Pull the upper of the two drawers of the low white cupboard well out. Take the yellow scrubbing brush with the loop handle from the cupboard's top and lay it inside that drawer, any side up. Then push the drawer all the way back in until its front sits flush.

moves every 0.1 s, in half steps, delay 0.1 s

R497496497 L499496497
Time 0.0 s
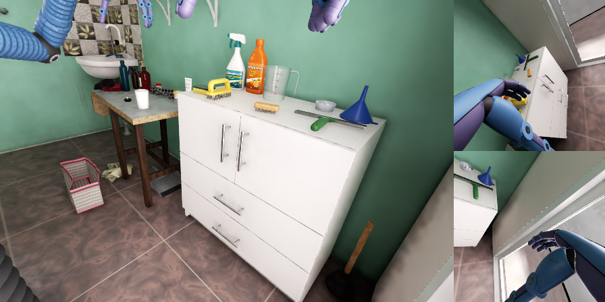C528 R505491310500600500600500502116t515473639i523611642m506611642r489611637e457476193 L419491444500600500400500498116t515527639i523389642m506389642r489388637e314517490

L505510498501498498500t500497501i500504500m500504500r500504500
L514532498502496496500t500494502i500507500m500507500r500507500
R498498499 L524560500503494493500t500491502i500510500m500510500r500510500
L533580504505492489500t500490501i500510500m500510500r500510500
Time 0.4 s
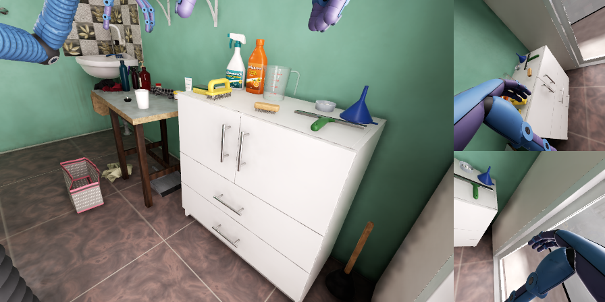C528 R505491310500600500600500502116t515473639i523611642m506611642r489611637e457476193 L422496444502600501400502496112t515522640i523395642m506395642r490394637e313519489

L535592511506492487500t500492503i500510500m500510500r500510500e453540482
L534596517506490485500t500491501i500510500m500510500r500510500
L530598520506488485500t500489500i500510500m500511500r500510500
L526598525507488484500t500495498i500511500m500511500r500511500
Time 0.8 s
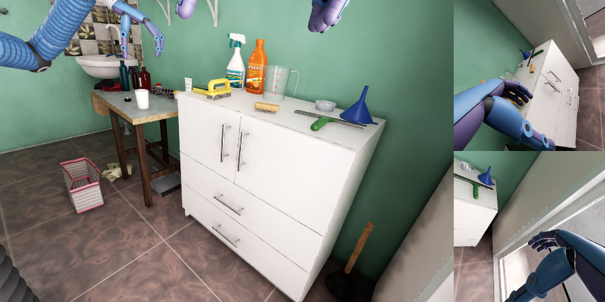C528 R505491310500600500600500502116t515473639i523611642m506611642r489611637e457476193 L430516448510599505401511489086t515509643i523409642m506408642r490408637e305527486

L524602526508488482500t500497499i500511500m500511500r500511500e448542468
L523602523508486482500t500495500i500511500m500510500r500511500e448538470
L522602514510486483500i500510500m500510500r500510500
L524602504511486481500t500492499i500506500m500506500r500506500
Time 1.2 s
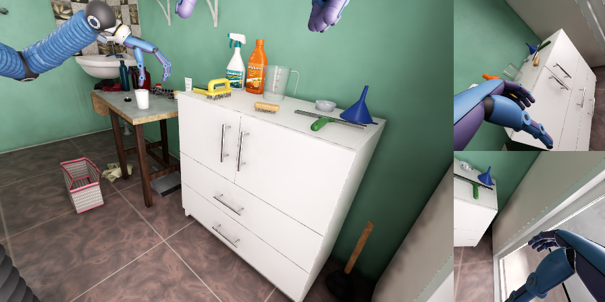C528 R505491310500600500600500502116t515473639i523611642m506611642r489611637e457476193 L436538453521597511405523481066t515504643i523423642m506423642r490422637e295535480

L529604493509484480500t500494501i500505500m500505500r500505500
L533602484509484480500t499493501i500504500m500504500r500504500e497544481
L537598477509486480500t499491501e514548482
L539598471508486482500t500499500i500501500m500501500e526560481
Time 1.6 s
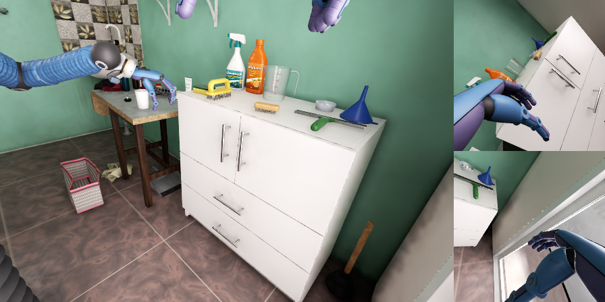C528 R505491310500600500600500502116t515473639i523611642m506611642r489611637e457476193 L444560452532592521411537472049t515494644i523430642m506430642r490429637e291544475

L541596468508486482500t500491501i500506499m500503499e534576473
L543592467508488482500t500498500i500501500m500501500
L544590465507488484500t500496500i500499500
L546590461507488484500t500499500e541614433
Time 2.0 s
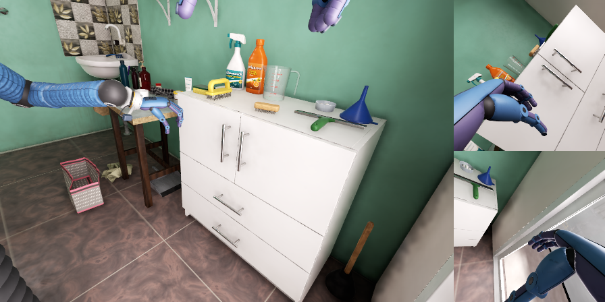C528 R505491310500600500600500502116t515473639i523611642m506611642r489611637e457476194 L453581446541586529420550466040t515488644i523433642m506432642r490430637e297560470

L548590460507488484500m500499500e539616421
L548590460507488484500e537616407
L551586459506490485500e538610401
L551586459506490485500e537600396
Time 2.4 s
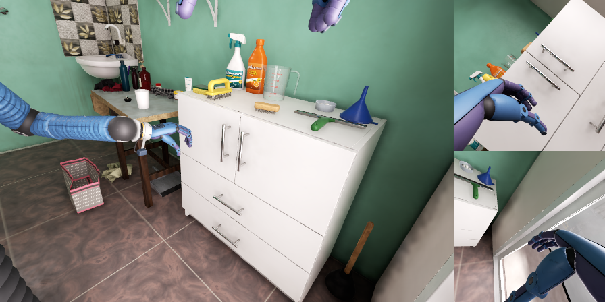C528 R505491310500600500600500502116t515473639i523611642m506611642r489611637e457476194 L464601438548580537429560462041t515487644i523431642m506431642r490430637e305584453

L552588462506488485500e540592395
L552588462506488485500e543582394
L552588462506490485500e544572397
L554586463508490486500e548562401
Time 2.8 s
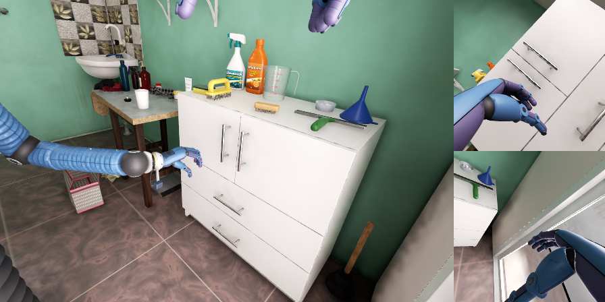C528 R505492310500600500600500502116t515473639i523611642m506611642r489611637e457476194 L475620430552573545439568460041t515487644i523431642m506431642r490430637e313603431

L556586463508488486500e555554406
L556584463506488485500e562544414
L557584466506490485500e565534424
L555582470506490485500e570526435
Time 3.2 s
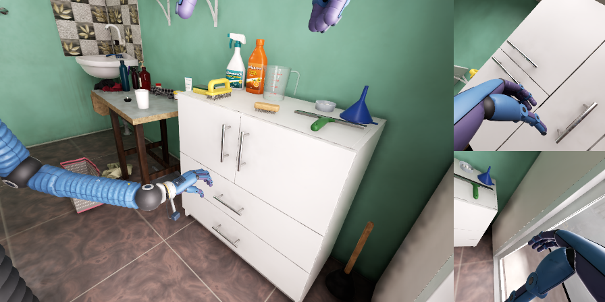C528 R505491310500600500600500502116t515473639i523611642m506611642r489611637e457476194 L488638423555565553450576459041t515487644i523431642m506431642r490430637e323615411

L548570475506490487500
L537552486505492489500
L523528493
L507510499
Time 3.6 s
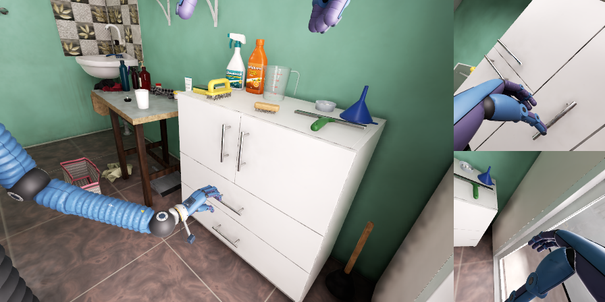C528 R505492310500600500600500502116t515473639i523611642m506611642r489611637e457476194 L497652419557557559460582459041t515487644i523431642m506431642r490430637e336619399

hold
L498496499500500500500
hold
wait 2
L498494499
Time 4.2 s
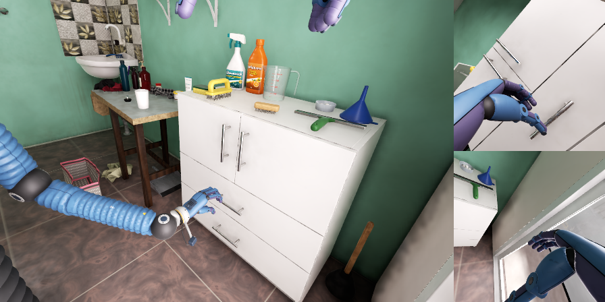C528 R505491310500600500600500502116t515473639i523611642m506611642r489611637e457476194 L498653418557557559460582459041t515487644i523431642m506431642r490430637e338619399

L497492501
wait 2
L498496499
hold
L501498503t500498500i500501500m500502500r500502500
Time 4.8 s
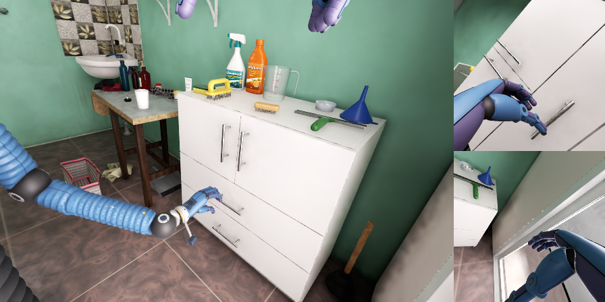C528 R505491310500600500600500502116t515473639i523611642m506611642r489611637e457476194 L497652419557557559460582459041t515487644i523431642m506431642r490430637e337619399

L511508514t500495500i500505500m500505500r500505500
L524520530t500495500r500505500
L532530541500498500500t500495500i500505500m500505500r500505500
L535534544t500496501i500502500m500501500
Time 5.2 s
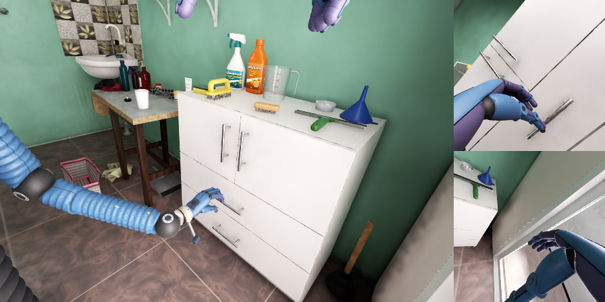C528 R505491310500600500600500502116t515473639i523611642m506611642r489611637e457476194 L501656423557557559460582459031t515482644i523436642m506435642r490435637e340619400

L535532540t500487500i499506498m500504499
L532530536t500498500i500502500m500502500r500502500
L526526529t500498499i500503500m500504500r500505500
L522518525t500498499i501502501m500504500r500505500
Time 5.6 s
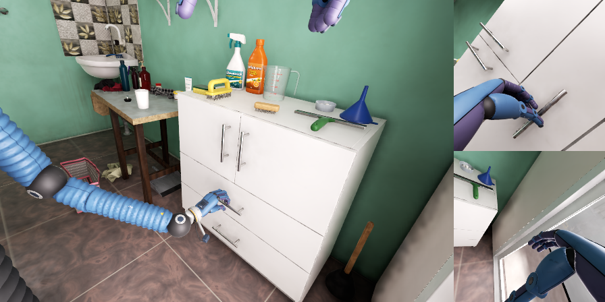C528 R505491310500600500600500502116t515473639i523611642m506611642r489611637e457476194 L508664431556557560460582459020t515474645i523440641m506439642r490438637e350617402

L511508514i500504500m500504500r500505500
Lt500495500i500504501m500504501r500505500
Lt500501500i500504500m500504500r500505500
Lt500501500i500505500m500505500r500500499
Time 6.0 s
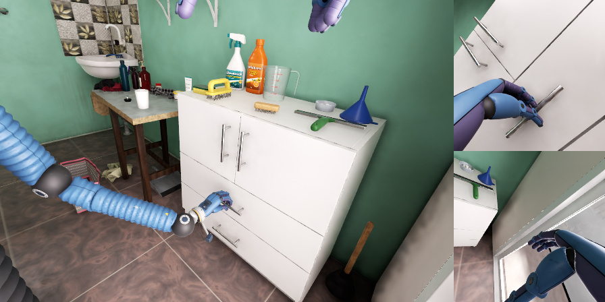C528 R505491310500600500600500502116t515473639i523611642m506611642r489611637e457476194 L511666434556557559460582459013t515472644i523445642m506444642r490444638e354617402

L500496500i500505500m500505500r500499499
Li500505500m500505500
Li500501500m500505500
Lt500499500i500502499m500503499
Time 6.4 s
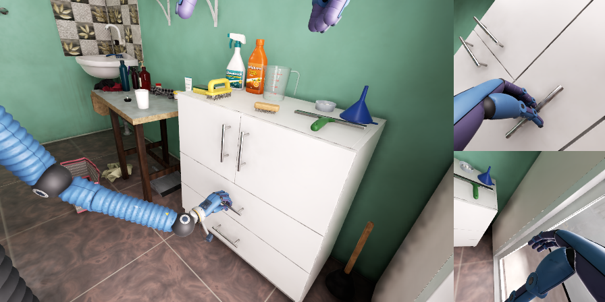C528 R505491310500600500600500502116t515473639i523611642m506611642r489611637e457476194 L511666434556557559460582459009t515473644i523449643m506450643r490444637e354616402

Lt501485500i498508497m500503498r500501500
Lt502471497i497515493m500506496r500503499
Lt503462494i496519491m500509495r500504498
Li496519490m500509494r500505498
L501492498i494520490m499510494
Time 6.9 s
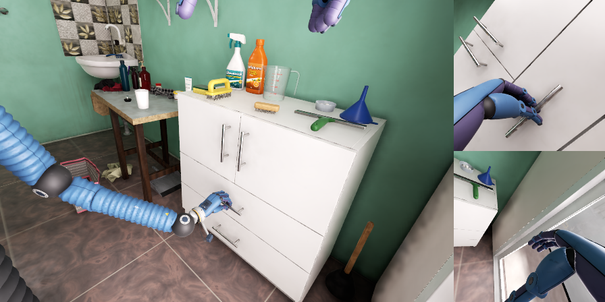C528 R505492310500600500600500502116t515473639i523611642m506611642r489611637e457476194 L511666434556558559460582459002t515468645i524450642m506451642r489444637e354617402

L502490496t503466493i493519490m499510495
Li496520490
hold
hold
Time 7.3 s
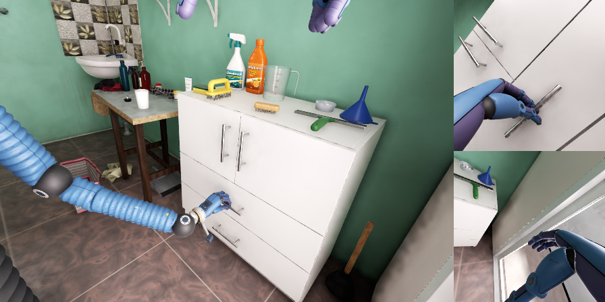C528 R505492310500600500600500502116t515473639i523611642m506611642r489611637e457476194 L511667434556558559460582459000t513467645i520451642m506452642r489444637e354617402

hold
L492490492
L485490485
L477490472
L467490461
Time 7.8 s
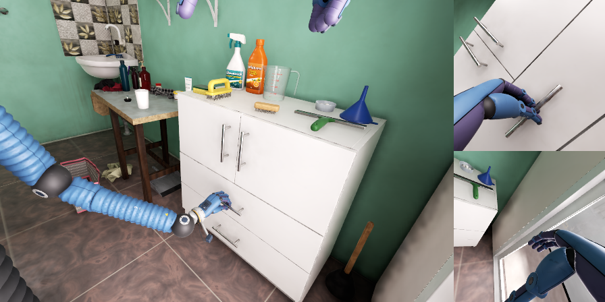C528 R505491310500600500600500502116t515473639i523611642m506611642r489611637e457476194 L510666433556557559460582459001t514467645i521450643m506452643r489444638e353617402

L452488446
L441488435
L433490424
L426490419
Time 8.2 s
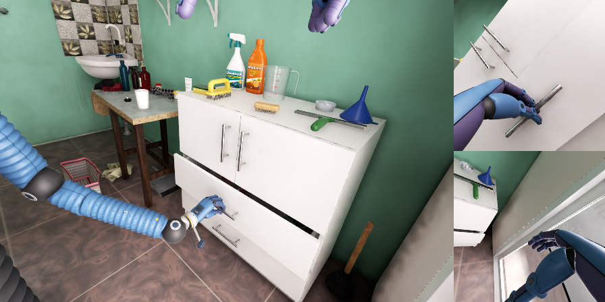C528 R505491310500600500600500502116t515473639i523611642m506611642r489611637e457476194 L502666425556558559460582458001t514467645i521450643m506452643r489444638e345619399

L421490412
L420490410
L420490410
L421490412
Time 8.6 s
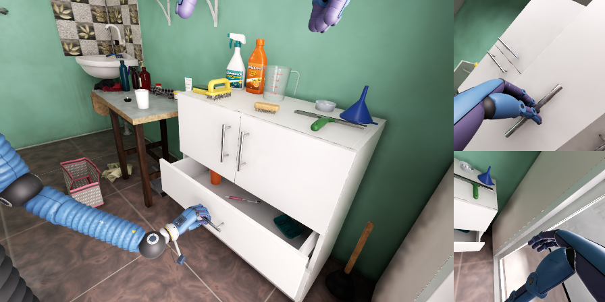C528 R505491310500600500600500502116t515473639i523611642m506611642r489611637e457476194 L487666409556558559460582459001t514467645i521450643m506452643r489444638e331621393

L421490412
L423488413e448498488
L427488417e463494510
L436490428t503474496i498515493m499507496r500503499e468496503
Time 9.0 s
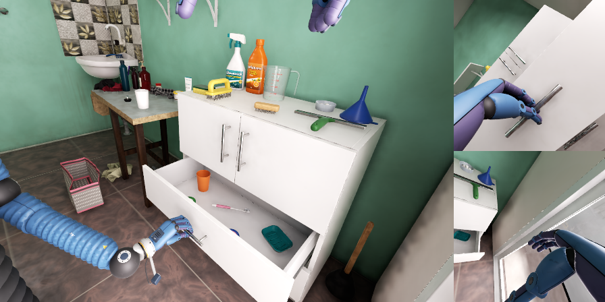C528 R505491310500600500600500502116t515473639i523611642m506611642r489611637e457476194 L471666392556558559460582458001t514467645i521450643m506452643r489444637e318621388

L453490444t501491499i500505498m500502499r500501500
L465490460t500499500i500499500m500499500r500499500
L482490477t500499500
L492492488t500499500i499499499m500499499r500499500
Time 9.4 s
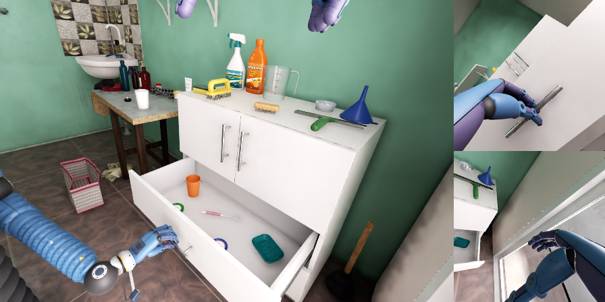C528 R505491310500600500600500502116t515473639i523611642m506611642r489611637e457476194 L460666381556557559460582459004t514470645i522449643m506451643r489443638e312620388

Lt501498500m500499499r500498500
Lt501500501i500498500m500498499r500496500
Lt501505500i500492499m500493498r500494500
L496498498t501511500i501488499m500489499r500493500
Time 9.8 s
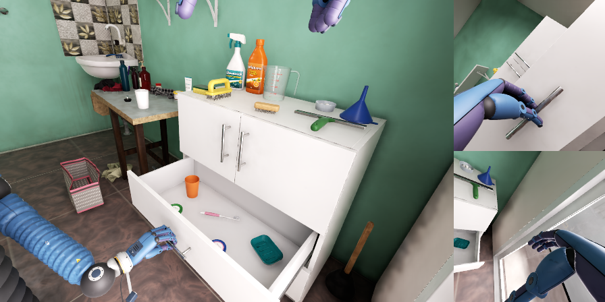C528 R505492310500600500600500502116t515473639i523611642m506611642r489611637e457476194 L460665380557557559460582459010t513472645i521447643m506447644r489441638e311620387

Lt501510499i501492499m500488498
Lt501504499i501498500m500496500r500499500
Lt500504499i501498500m500497500r500497500
L498494499t500504500i501497501m500498501r500496500
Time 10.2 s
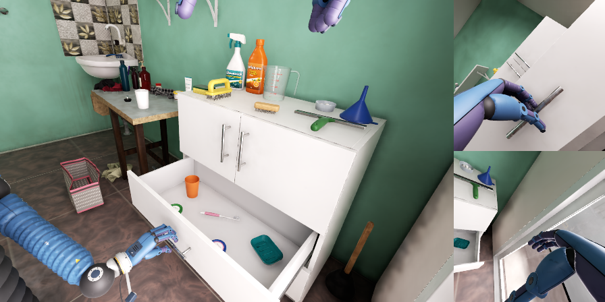C528 R505492310500600500600500502116t515473639i523611642m506611642r489611637e457476194 L459666379556557559460582459031t515482645i522437642m506435641r489434638e311620387

L491484491498506504500t500508499i500493500m500494500r500493500
L480470480499514508500t500507500i500493500m500494500r500493500
L474452475499522513500t500504500r500496500
L474436475499528517500t500501500r501500500
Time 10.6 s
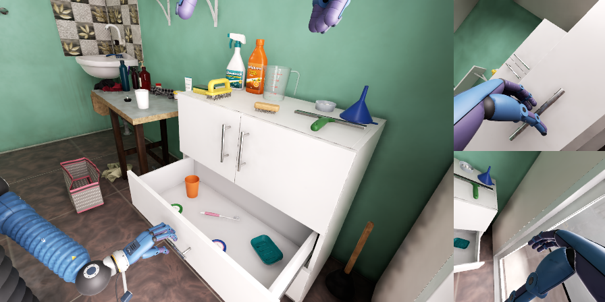C528 R505492310500600500600500502116t515473639i523611642m506611642r489611637e457476194 L458663377557560556456580460043t515488644i523430642m506430642r489427638e308619389

L482424481499532522500r500501500
L491416490499532522500e475472572
L504408500497532521500e496470583
L515402511497532521500e514468596
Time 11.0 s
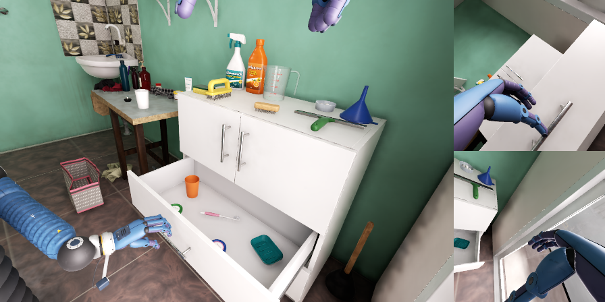C528 R505491310500600500600500502116t515473639i523611642m506611642r489611637e457476194 L454649373559568544437572471046t515490644i523428642m506428642r489427638e299614401

L526396520497532521500e538462611
L534394526497532521500e561454628
L541394531498532519500e580442636
L543396537498530519500e590428638
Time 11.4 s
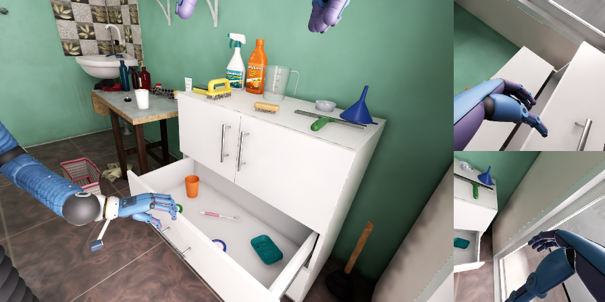C528 R505491310500600500600500502116t515473639i523611642m506611642r489611637e457476194 L459629376556578529422561487046t515489644i523428642m506428642r489427638e307606424

L546398540498528519500e596416634
L549400542496526518500e599404627
L549402543497524516500e594394618
L550400544497524516500e587384609
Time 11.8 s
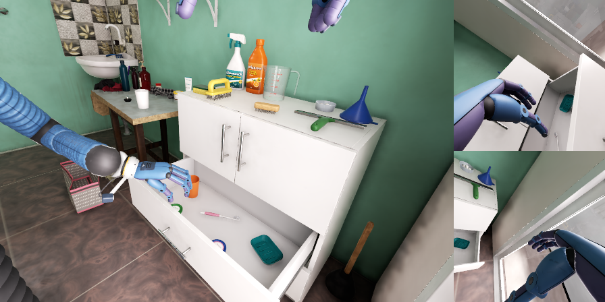C528 R505492310500600500600500502116t515473639i523611642m506611642r489611637e457476194 L469608383549585518413550504046t515489644i523428642m506428642r489427638e326589452

L551402547497524516500e580378597
L551404549498522514500e572374584
L551406549498522514500e562376571
L550406551498522514500
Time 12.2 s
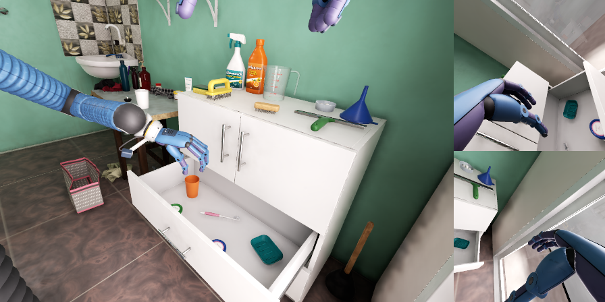C528 R505492310500600500600500502116t515473639i523611642m506611642r489611637e457476194 L480589393542590509410540519046t515489644i523428642m506428642r489427638e344563473

L547404552498522514500
L544406553498522514500
L544404554498522514500
L541404555498520514500
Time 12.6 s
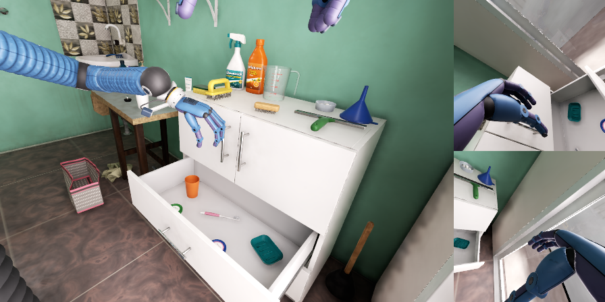C528 R505492310500600500600500502116t515473639i523611642m506611642r489611637e457476194 L490570403533594503411530533046t515489644i523428642m506428642r489427638e354539483

L533406558498520514500
L527406562496520514500
L518408567496520514500
L508412571499520513500
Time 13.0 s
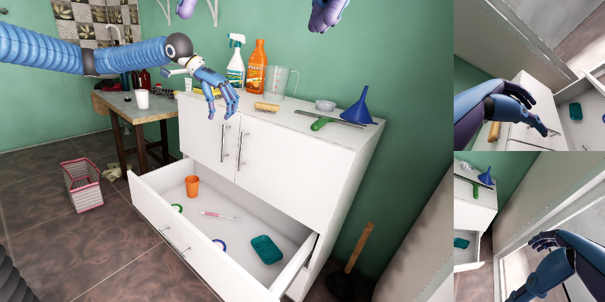C528 R505492310500600500600500502116t515473639i523611642m506611642r489611637e457476194 L497551416523597498414521546046t515489644i523428642m506428642r489427638e360527486

L494418578500518511500
L484426585500516511500
L476438592500512509500
L473450595499508506500
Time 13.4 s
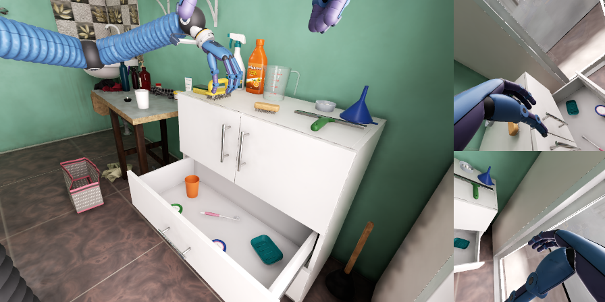C528 R505491310500600500600500502116t515473639i523611642m506611642r489611637e457476193 L497534433514599494419514557046t515489644i523428642m506428642r489427638e361521487

L472458602500506504500
L476464603500504504500
L479468607501504503500
L483472606501502503500
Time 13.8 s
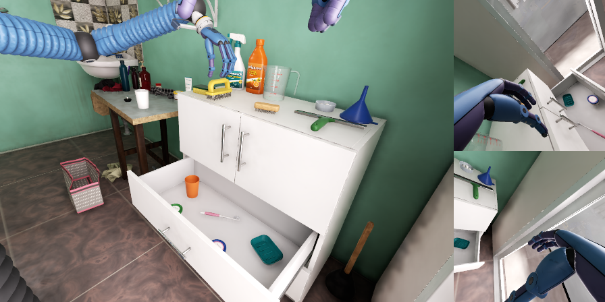C528 R505491310500600500600500502116t515473639i523611642m506611642r489611637e456476193 L492526454510599493422512561046t515489644i523428642m506428642r489427638e356513490

L489472609
L496474608
L501476606500502500500
L506476601
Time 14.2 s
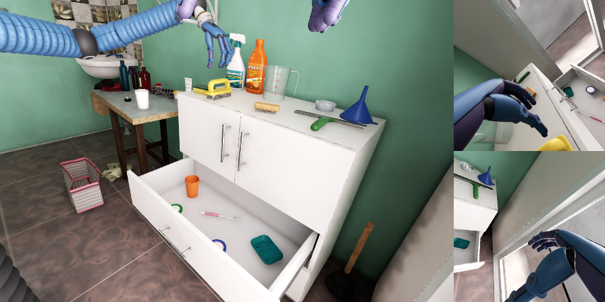C528 R505491310500600500600500502116t515473639i523611642m506611642r489611637e456476193 L490521478509599493422511562046t515489644i523428642m506428642r489427638e355511490

L507480582502500501500
L506484560
L504488530
L500492509
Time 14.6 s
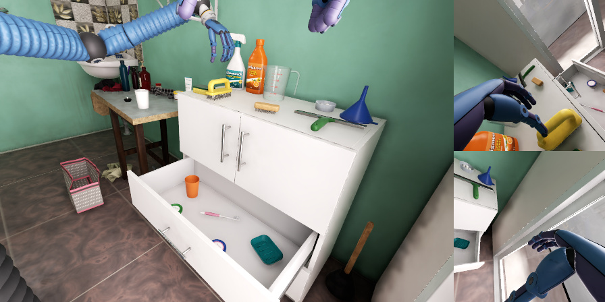C528 R505492310500600500600500502116t515473639i523611642m506611642r489611637e456476193 L492518496508599492423511563046t515489644i523428642m506428642r489427638e363514488

hold
hold
hold
hold
hold
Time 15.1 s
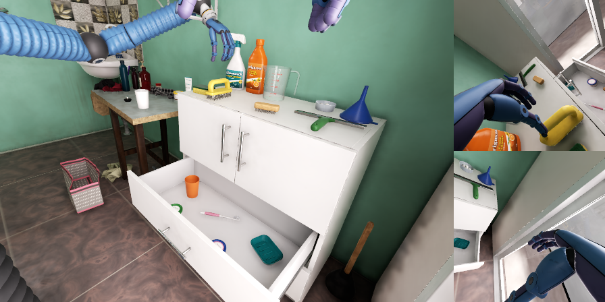C528 R505491310500600500600500502116t515473639i523611642m506611642r489611637e456476193 L493517497508599493423511563046t515489644i523428642m506428642r489427638e364514488

L496496498
hold
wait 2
L500518496t500498500i500503500m500503500r500503500e498504499
L503542493t500496501i500502500m500501500
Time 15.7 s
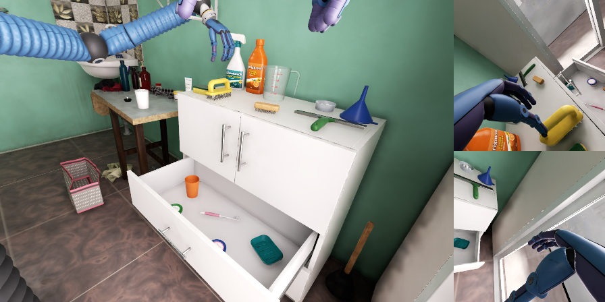C528 R505491310500600500600500502116t515473639i523611642m506611642r489611637e456476193 L493517498508599493423511563046t515489644i523428642m506428642r489427638e364514488

L504560491t500487501i499507498m500503499
L506566492t500500499i500501500m499500500
L505562494t500494500i500504499m500503499
L503554493t500501500i501499501m500501501r500502500
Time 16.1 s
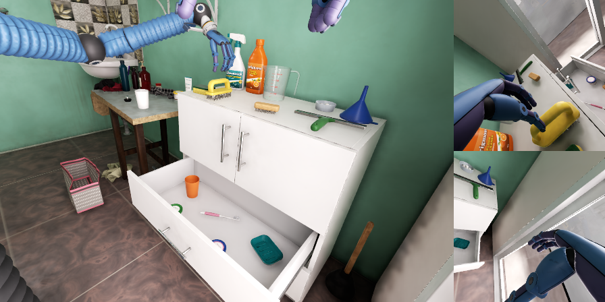C528 R505492310500600500600500502116t515473639i523611642m506611642r489611637e456476193 L494530496508599493423511563034t515481645i522433641m506431642r489430638e361516488

L501544494t500495500i500503501m500504501r500506500
L500534496t500496500i500503501m500504501
L499516497i500505500m500505500r500506500
L499504497t500502500i500501500m500506500r500506500
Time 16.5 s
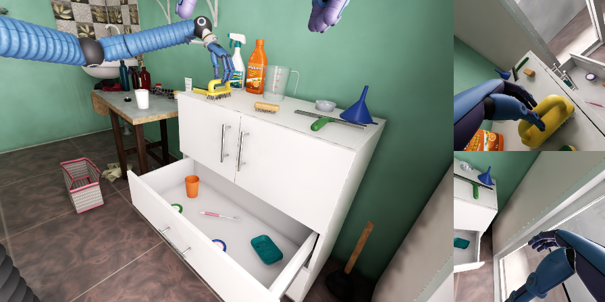C528 R505491310500600500600500502116t515473639i523611642m506611642r489611637e456476193 L495540496508599493423511563029t515479645i523435643m506435643r489435638e359519488

Lt500494500i500504499m500502499r500502499
Lt501478499i499510496m500504497r500503499
Lt502464497i498516494m500507496r501504498
Lt502462496i497519493m500509496
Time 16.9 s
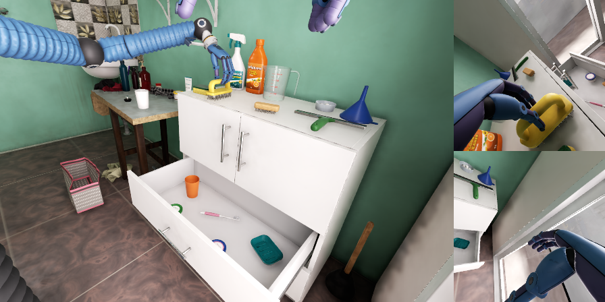C528 R505491310500600500600500502116t515473639i523611642m506611642r489611637e456476193 L495541495508599493423511563027t515478644i523437642m506437642r489437638e359519488

Li497520492m500510496r500506498
L499498497502498501500t502466496r500506498
Lm499511496
hold
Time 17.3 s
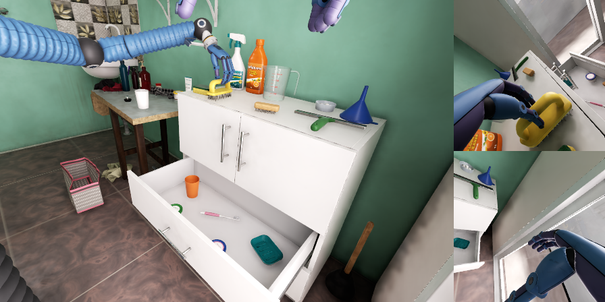C528 R505491310500600500600500502116t515473639i523611642m506611642r489611637e456476193 L495541495508599494423511562024t515475645i523436642m506436642r489436638e359519488

L496494498500500500500
L496476498
L497454497
L490434489
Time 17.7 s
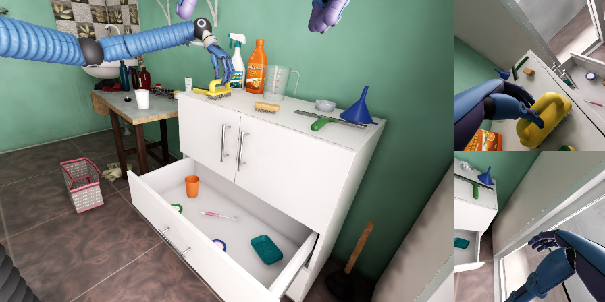C528 R505492310500600500600500502116t515473639i523611642m506611642r489611637e456476193 L495540495508599494422510562024t515474645i522436642m505436642r489437638e359519488

L477426477e493476506
L461436461e464462512
L449454447
L451470448
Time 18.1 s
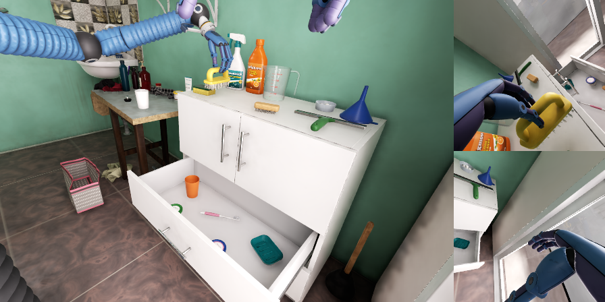C528 R505491310500600500600500502116t515473639i523611642m506611642r489611637e456476193 L491527491508599494422510562023t515474645i522436642m505436642r489437638e356512490

L460480458
L477490477
hold
L499498497
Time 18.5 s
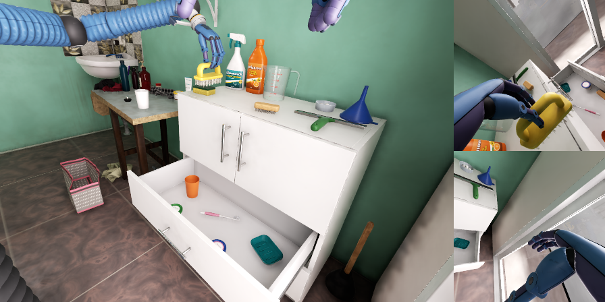C528 R505491310500600500600500502116t515473639i523611642m506611642r489611637e456476193 L483523483508599494422510562023t515474645i522436642m505436642r489437638e344501492

hold
hold
L495494498
L489494484500498500500
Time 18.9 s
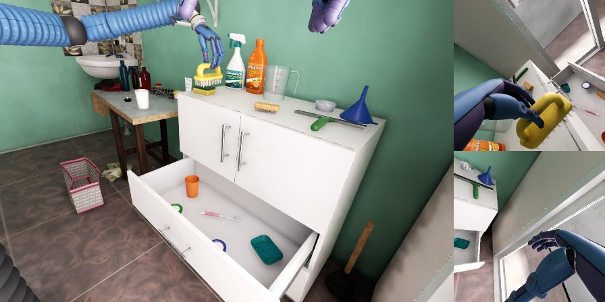C528 R505491310500600500600500502116t515473639i523611642m506611642r489611637e456476193 L483524483508599494422510562023t515474645i522436642m505436642r489437638e344501492

L480492465500496500500
L470484439500490500500e455418502
L460478419500484500500e443394496
R497496497 L453484405501478498500e437392489
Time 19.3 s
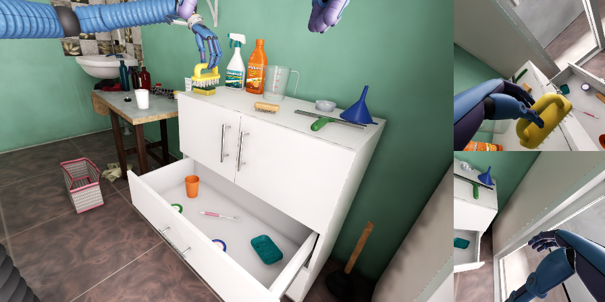C528 R505491310500600500600500502116t515473639i523611642m506611642r489611637e456476193 L480523476508600494420510559023t515474645i522436642m505436642r489436638e338489493

L453500398499474497500e444398484
L459522401498470499500t501467496
L467542407498470499500
R498498499 L475560414498470499500
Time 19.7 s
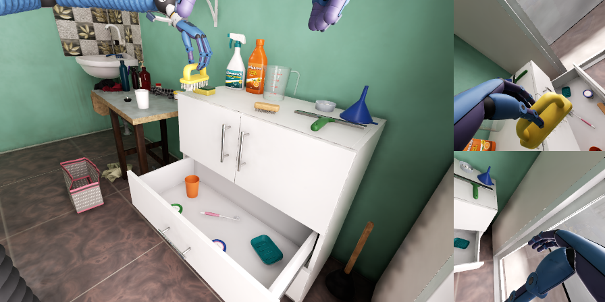C528 R505491310500600500600500502116t515473639i523611642m506611642r489611637e456476193 L471524456509599496411510544023t515474645i522436642m505436642r489436638e325466490

L481570419500470500500
L488576424500472500500
R499496497 L492580429498472499500e543534512
L499584434498472499500
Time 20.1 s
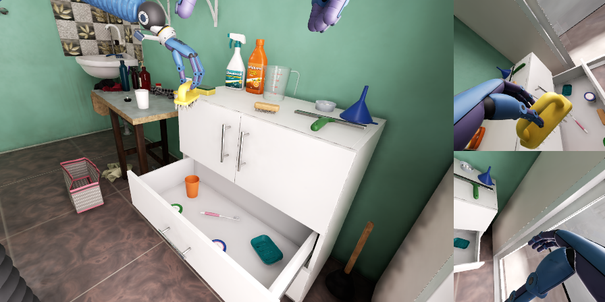C528 R505491310500600500600500502116t515473639i523611642m506611642r489611637e457476193 L467539440510600499403510523023t515473646i522435643m505436643r489436638e328454487

L505586439500472500500
L509586445501472498500
L512582453501474498500
L516578455501474498500e541704501
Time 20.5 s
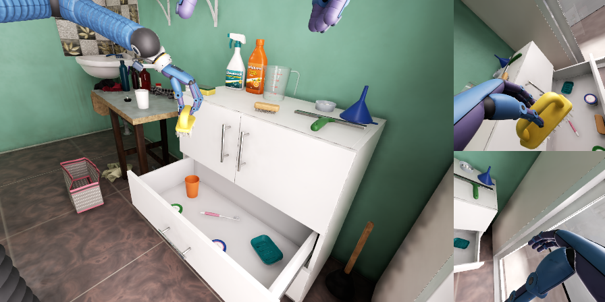C528 R505491310500600500600500502116t515473639i523611642m506611642r489611637e457476194 L467558427510600500401510503023t515473646i522435643m505436643r489436638e336480492

L520582454500474500500e545698487
L527586455500474500500
L531592459502474501500
L536592463503472499500t500469495
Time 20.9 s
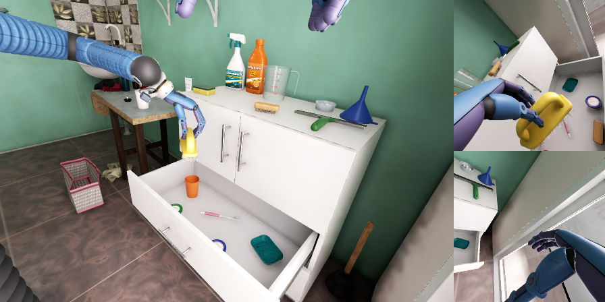C528 R505492310500600500600500502116t515473639i523611642m506611642r489611637e457476193 L472577418510599501402510484023t515473646i522435643m505436643r489436638e345519490

R496496498 L539592467503472499500
L543594471502472501500
L549592474500472500500
L552590477501472498500e551604431
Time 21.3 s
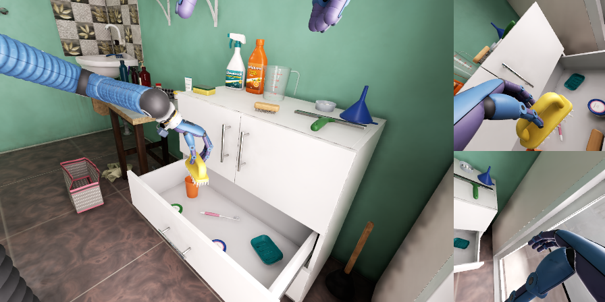C528 R505491310500600500600500502116t515473639i523611642m506611642r489611637e457476193 L480597411509599503407510464023t514474645i522436643m505436643r489436638e355551478

L554590482503474499500
L558586487502474501500
L561586490502472501500e547592414
L562586494503472499500
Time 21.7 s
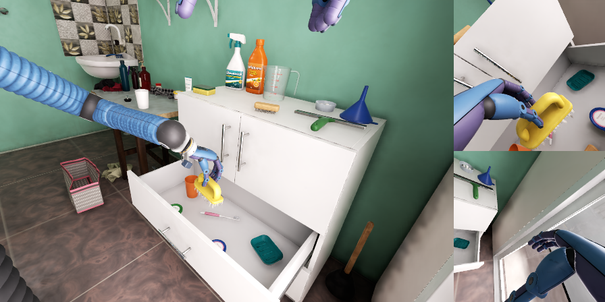C528 R505491310500600500600500502116t515473639i523611642m506611642r489611637e457476194 L492616407509600505416510446023t514474645i522436643m505436643r489436638e365571463

L562588499501474498500
L558588502501478498500
L540594503502484501500e532540442
L520596504503490499500e517530457
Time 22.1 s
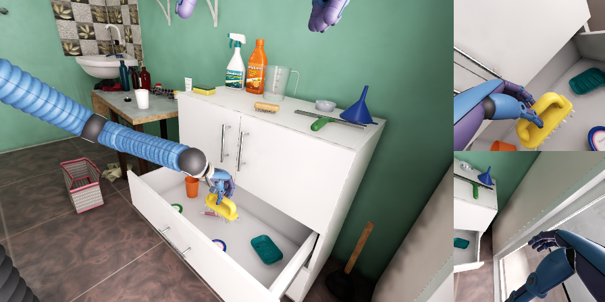C528 R505491310500600500600500502116t515473639i523611642m506611642r489611637e457476194 L505636406507600507428510431023t514474645i522436643m505436643r489436638e374586446

L508586506e505524469
L502574501e501520474
L499558502500500500500
L497544501
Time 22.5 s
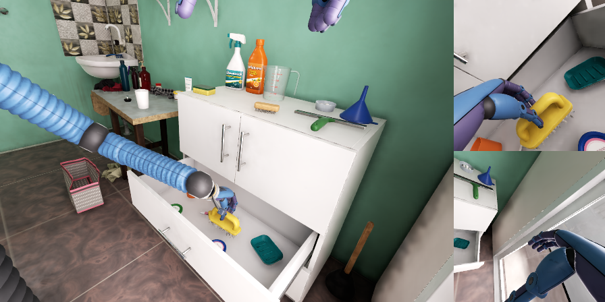C528 R505491310500600500600500502116t515473639i523611642m506611642r489611637e457476194 L508655406507599508431511428023t514474645i522436643m505436643r489436638e376591439

L497532501
L498522499
L498508499
hold
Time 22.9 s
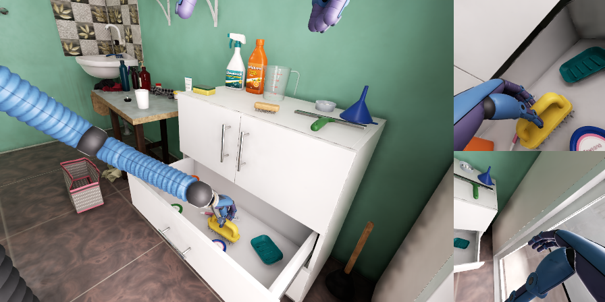C528 R505491310500600500600500502116t515473639i523611642m506611642r489611637e457476194 L507664407507599508431510428023t514474645i522436643m505436643r489436638e375593436

hold
L500498500t502470497i498520493m501510496
L500500500t501485499i499510497m500505498r500503499
Lt500501500i500499500m499500500r500499500
Lm499500500
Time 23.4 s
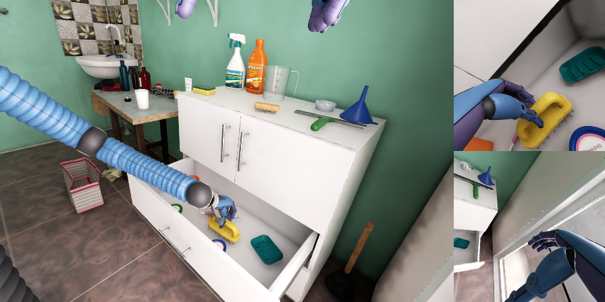C528 R505491310500600500600500502116t515473639i523611642m506611642r489611637e457476194 L507664407507599508431511428024t514474645i522435643m506436643r489436638e375593436

Lt499500500m500499500r500499500
Lt500499500i500499500r500499500
L498494499t499500500m500498500r500498500
L498474499t500505500i500495499m500495499r500495500
L499448497t500513499i500491499m500493499r500493499
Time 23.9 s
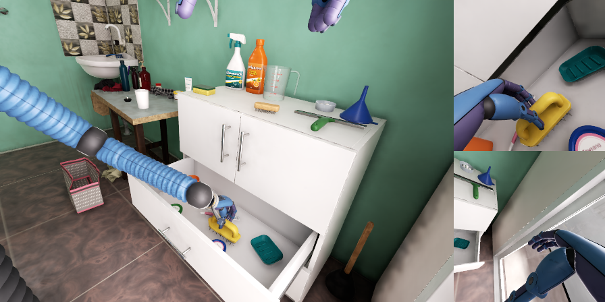C528 R505491310500600500600500502116t515473639i523611642m506611642r489611637e457476194 L507664407507599508431510428029t514477645i523433643m505433643r489433638e375593436

L497420492502500496500t501512499i500493499m501494499e504484519
L491406485505500494500t501507499i500498500m501498500r500498500e504482521
L483402470510500493500t501501500i500502500m501501500e500488515
L473406453513500490500i500503500e498496505
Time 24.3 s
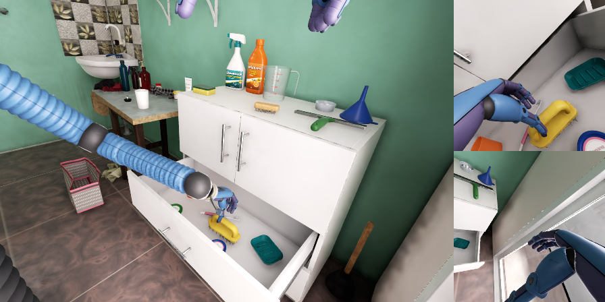C528 R505491310500600500600500502116t515473639i523611642m506611642r489611637e457476194 L507650405509599509432513428049t514489644i523425642m506426642r489427637e375590440

L464416443515500487500m500501500e496504498
L458426433515500485500e498510490
L453438422517500486500e499516482
L450448415518500484500e501520472
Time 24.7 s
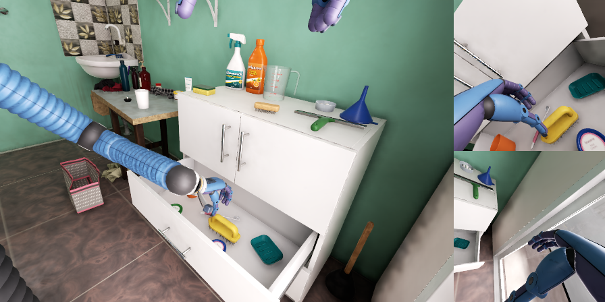C528 R505491310500600500600500502116t515473639i523611642m506611642r489611637e457476194 L500632395519596519433526430046t515489644i523428642m506428642r489427638e373590441

L448466409518500484500e501526463
L446484406521500483500e500532456
L444504405521500483500e499538449
L446524406521500483500e497540444
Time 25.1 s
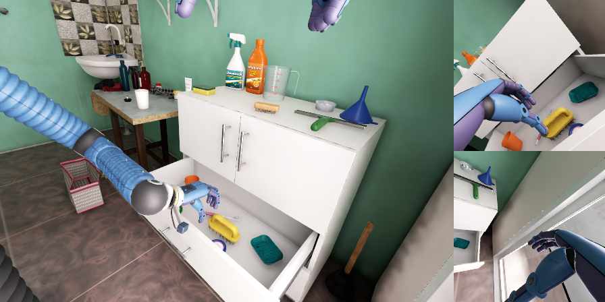C528 R505491310500600500600500502116t515473639i523611642m506611642r489611637e457476194 L490625377530590531438544435046t515489644i523428642m506428642r489427638e373595435

L454546412521500483500e496540441
L463562420520500480500e480548428
L476578437520500480500e468554420
L486592452519500482500e477542429
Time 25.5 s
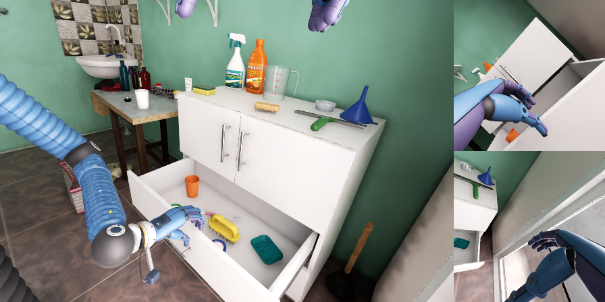C528 R505491310500600500600500502116t515473639i523611642m506611642r489611637e457476194 L480633360542580544445561442046t515489644i523428642m506428642r489427638e370604422

L502596470518500484500e497526444
L515590487515500487500e509516456
L517574497511500490500
L513552501508502492500
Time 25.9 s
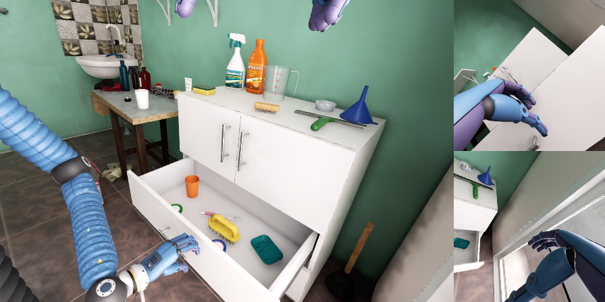C528 R505491310500600500600500502116t515473639i523611642m506611642r489611637e457476194 L481652354551568554453574451046t515489644i523428642m506428642r489427638e368611410

L506524501
L501504503500500500500
hold
hold
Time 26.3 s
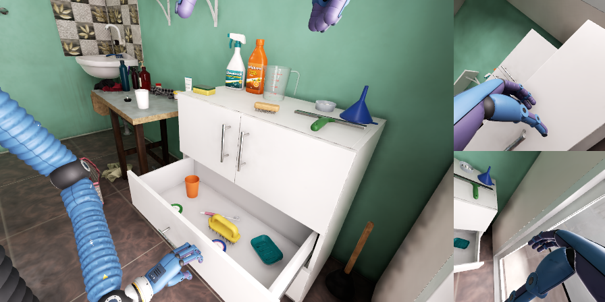C528 R505491310500600500600500502116t515473639i523611642m506611642r489611637e457476194 L483659354553564556456577454046t515489644i523428642m506428642r489427638e369612407

L498498499
hold
hold
L500498500
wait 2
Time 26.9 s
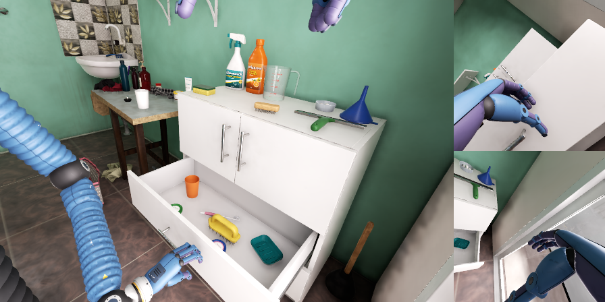C528 R505491310500600500600500502116t515473639i523611642m506611642r489611637e457476194 L483660354553564556455577454046t515489644i523428642m506428642r489427638e368612407

hold
L509496510
L517496521
L524496526
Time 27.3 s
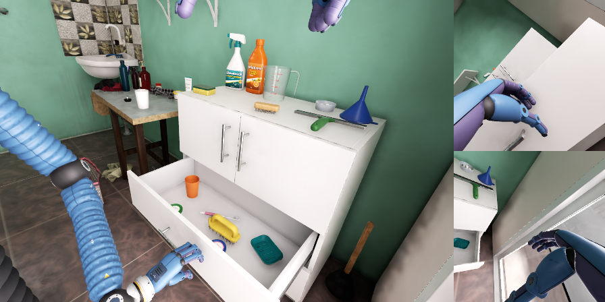C528 R505491310500600500600500502116t515473639i523611642m506611642r489611637e457476194 L484659355553564556456577454046t515489644i523428642m506428642r489427638e369612407

L524498526
L532498536e518488513
L544498548m500496501e524484519
L557498563m500495502e527480523
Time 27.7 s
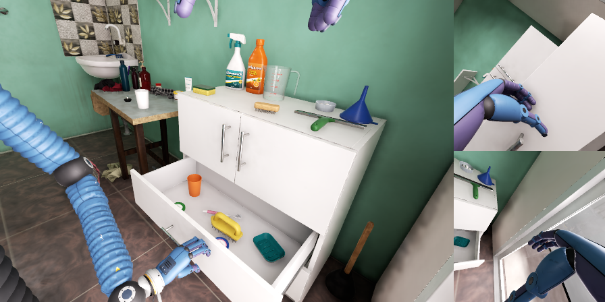C528 R505491310500600500600500502116t515473639i523611642m506611642r489611637e457476194 L490659361553563556456577454044t515489644i523428642m506432641r489427638e371610409

L566498573e529480524
L574498581m501494502e531478525
L574498581m501493502e534478522
L574496581e535476520
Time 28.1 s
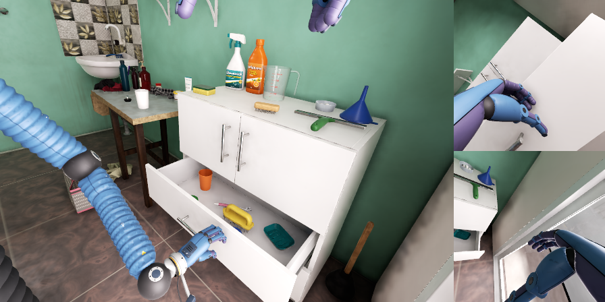C528 R505491310500600500600500502116t515473639i523611642m506611642r489611637e457476194 L503660375553564556456577454045t515489644i523428642m506429642r489427638e376606413

L574494581m500495502e537476516
L574494581e538476513
L573494578m500494502e539476511
L569494577
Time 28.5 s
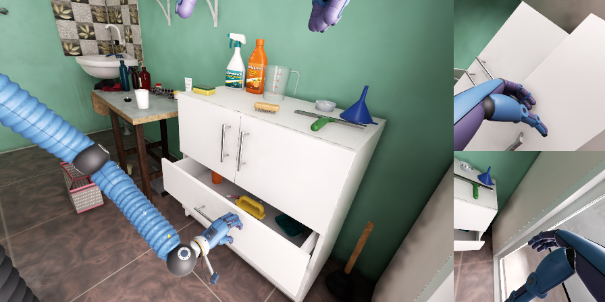C528 R505491310500600500600500502116t515473639i523611642m506611642r489611637e457476194 L518660391553564556456577454046t515489644i523428642m506429643r489427638e383601417

L562494571m501494501
L553494558
L542494547
L531494533m500495500
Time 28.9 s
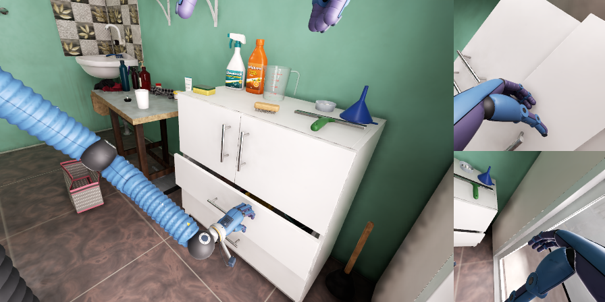C528 R505491310500600500600500502116t515473639i523611642m506611642r489611637e457476194 L531660404553564556456577454047t515489644i523428642m506427643r489427638e390598418

L524494526m500496500
L518494519
L515494515
L510494511m500502500
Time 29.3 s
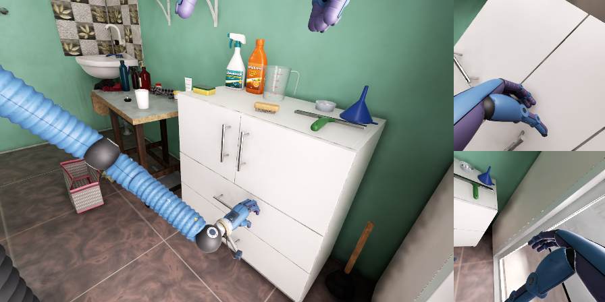C528 R505491310500600500600500502116t515473639i523611642m506611642r489611637e457476194 L536660409553564556456577454048t515489644i523428642m506424643r489427638e393596418

L509496510m500503500
Lm500502500
hold
hold
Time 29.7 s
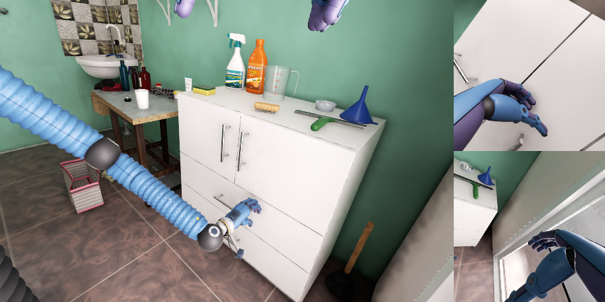C528 R505491310500600500600500502116t515473639i523611642m506611642r489611637e457476194 L537659410553563556456577454045t515489644i523428642m506430641r489427638e394595418

L486488487t500504499i500497500m500493501r500497500e498498505
L466476468t500508499i500493500m500487501r500493500
L451466448t500510498i500490500m500488500r500490500
L441462436t500510498i500491500m500491500r500491499
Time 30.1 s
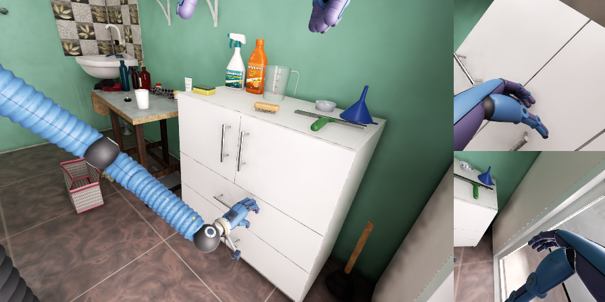C528 R505492310500600500600500502116t515473639i523611642m506611642r489611637e457476194 L532657406553564556456577454057t515494644i523423642m506421642r489422638e392595420

L439460431t500507499m500496500
L443460435e476510505
L453468448
L464476462
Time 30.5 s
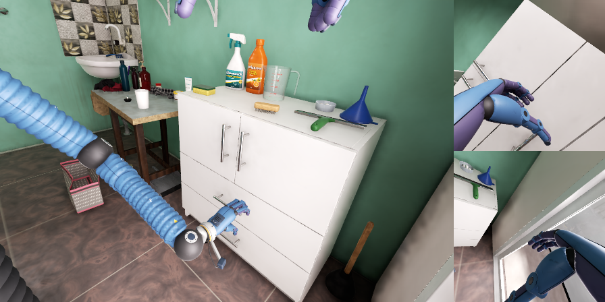C528 R505491310500600500600500502116t515473639i523611642m506611642r489611637e457476194 L520649393553564555456577453072t515502642i523416642m506415642r489415637e385598422

L478486479
hold
hold
L501496498
hold
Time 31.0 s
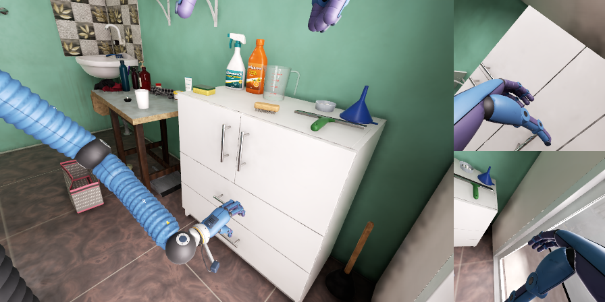C528 R505491310500600500600500502116t515473639i523611642m506611642r489611637e457476194 L516647389553564555455577454072t515502642i523416642m506415642r489415637e383599422

hold
L500494500
hold
hold
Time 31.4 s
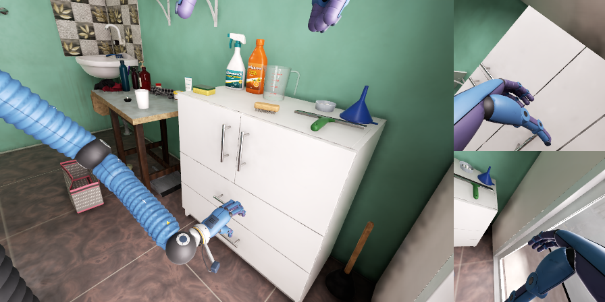C528 R505491310500600500600500502116t515473639i523611642m506611642r489611637e457476194 L517647389553564555455577454072t515502642i523416642m506415642r489415637e383599422

hold
hold
hold
hold
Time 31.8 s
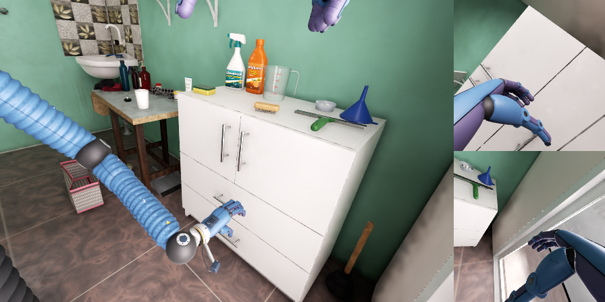C528 R505491310500600500600500502116t515473639i523611642m506611642r489611637e457476194 L517647389553564555455577454072t515502642i523416642m506415642r489415637e383599422

hold
hold
hold
hold
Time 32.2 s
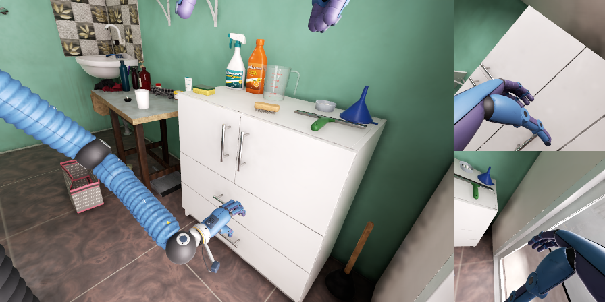C528 R505491310500600500600500502116t515473639i523611642m506611642r489611637e457476194 L517647389553564555455577454072t515502642i523416642m506415642r489415637e383599422

done
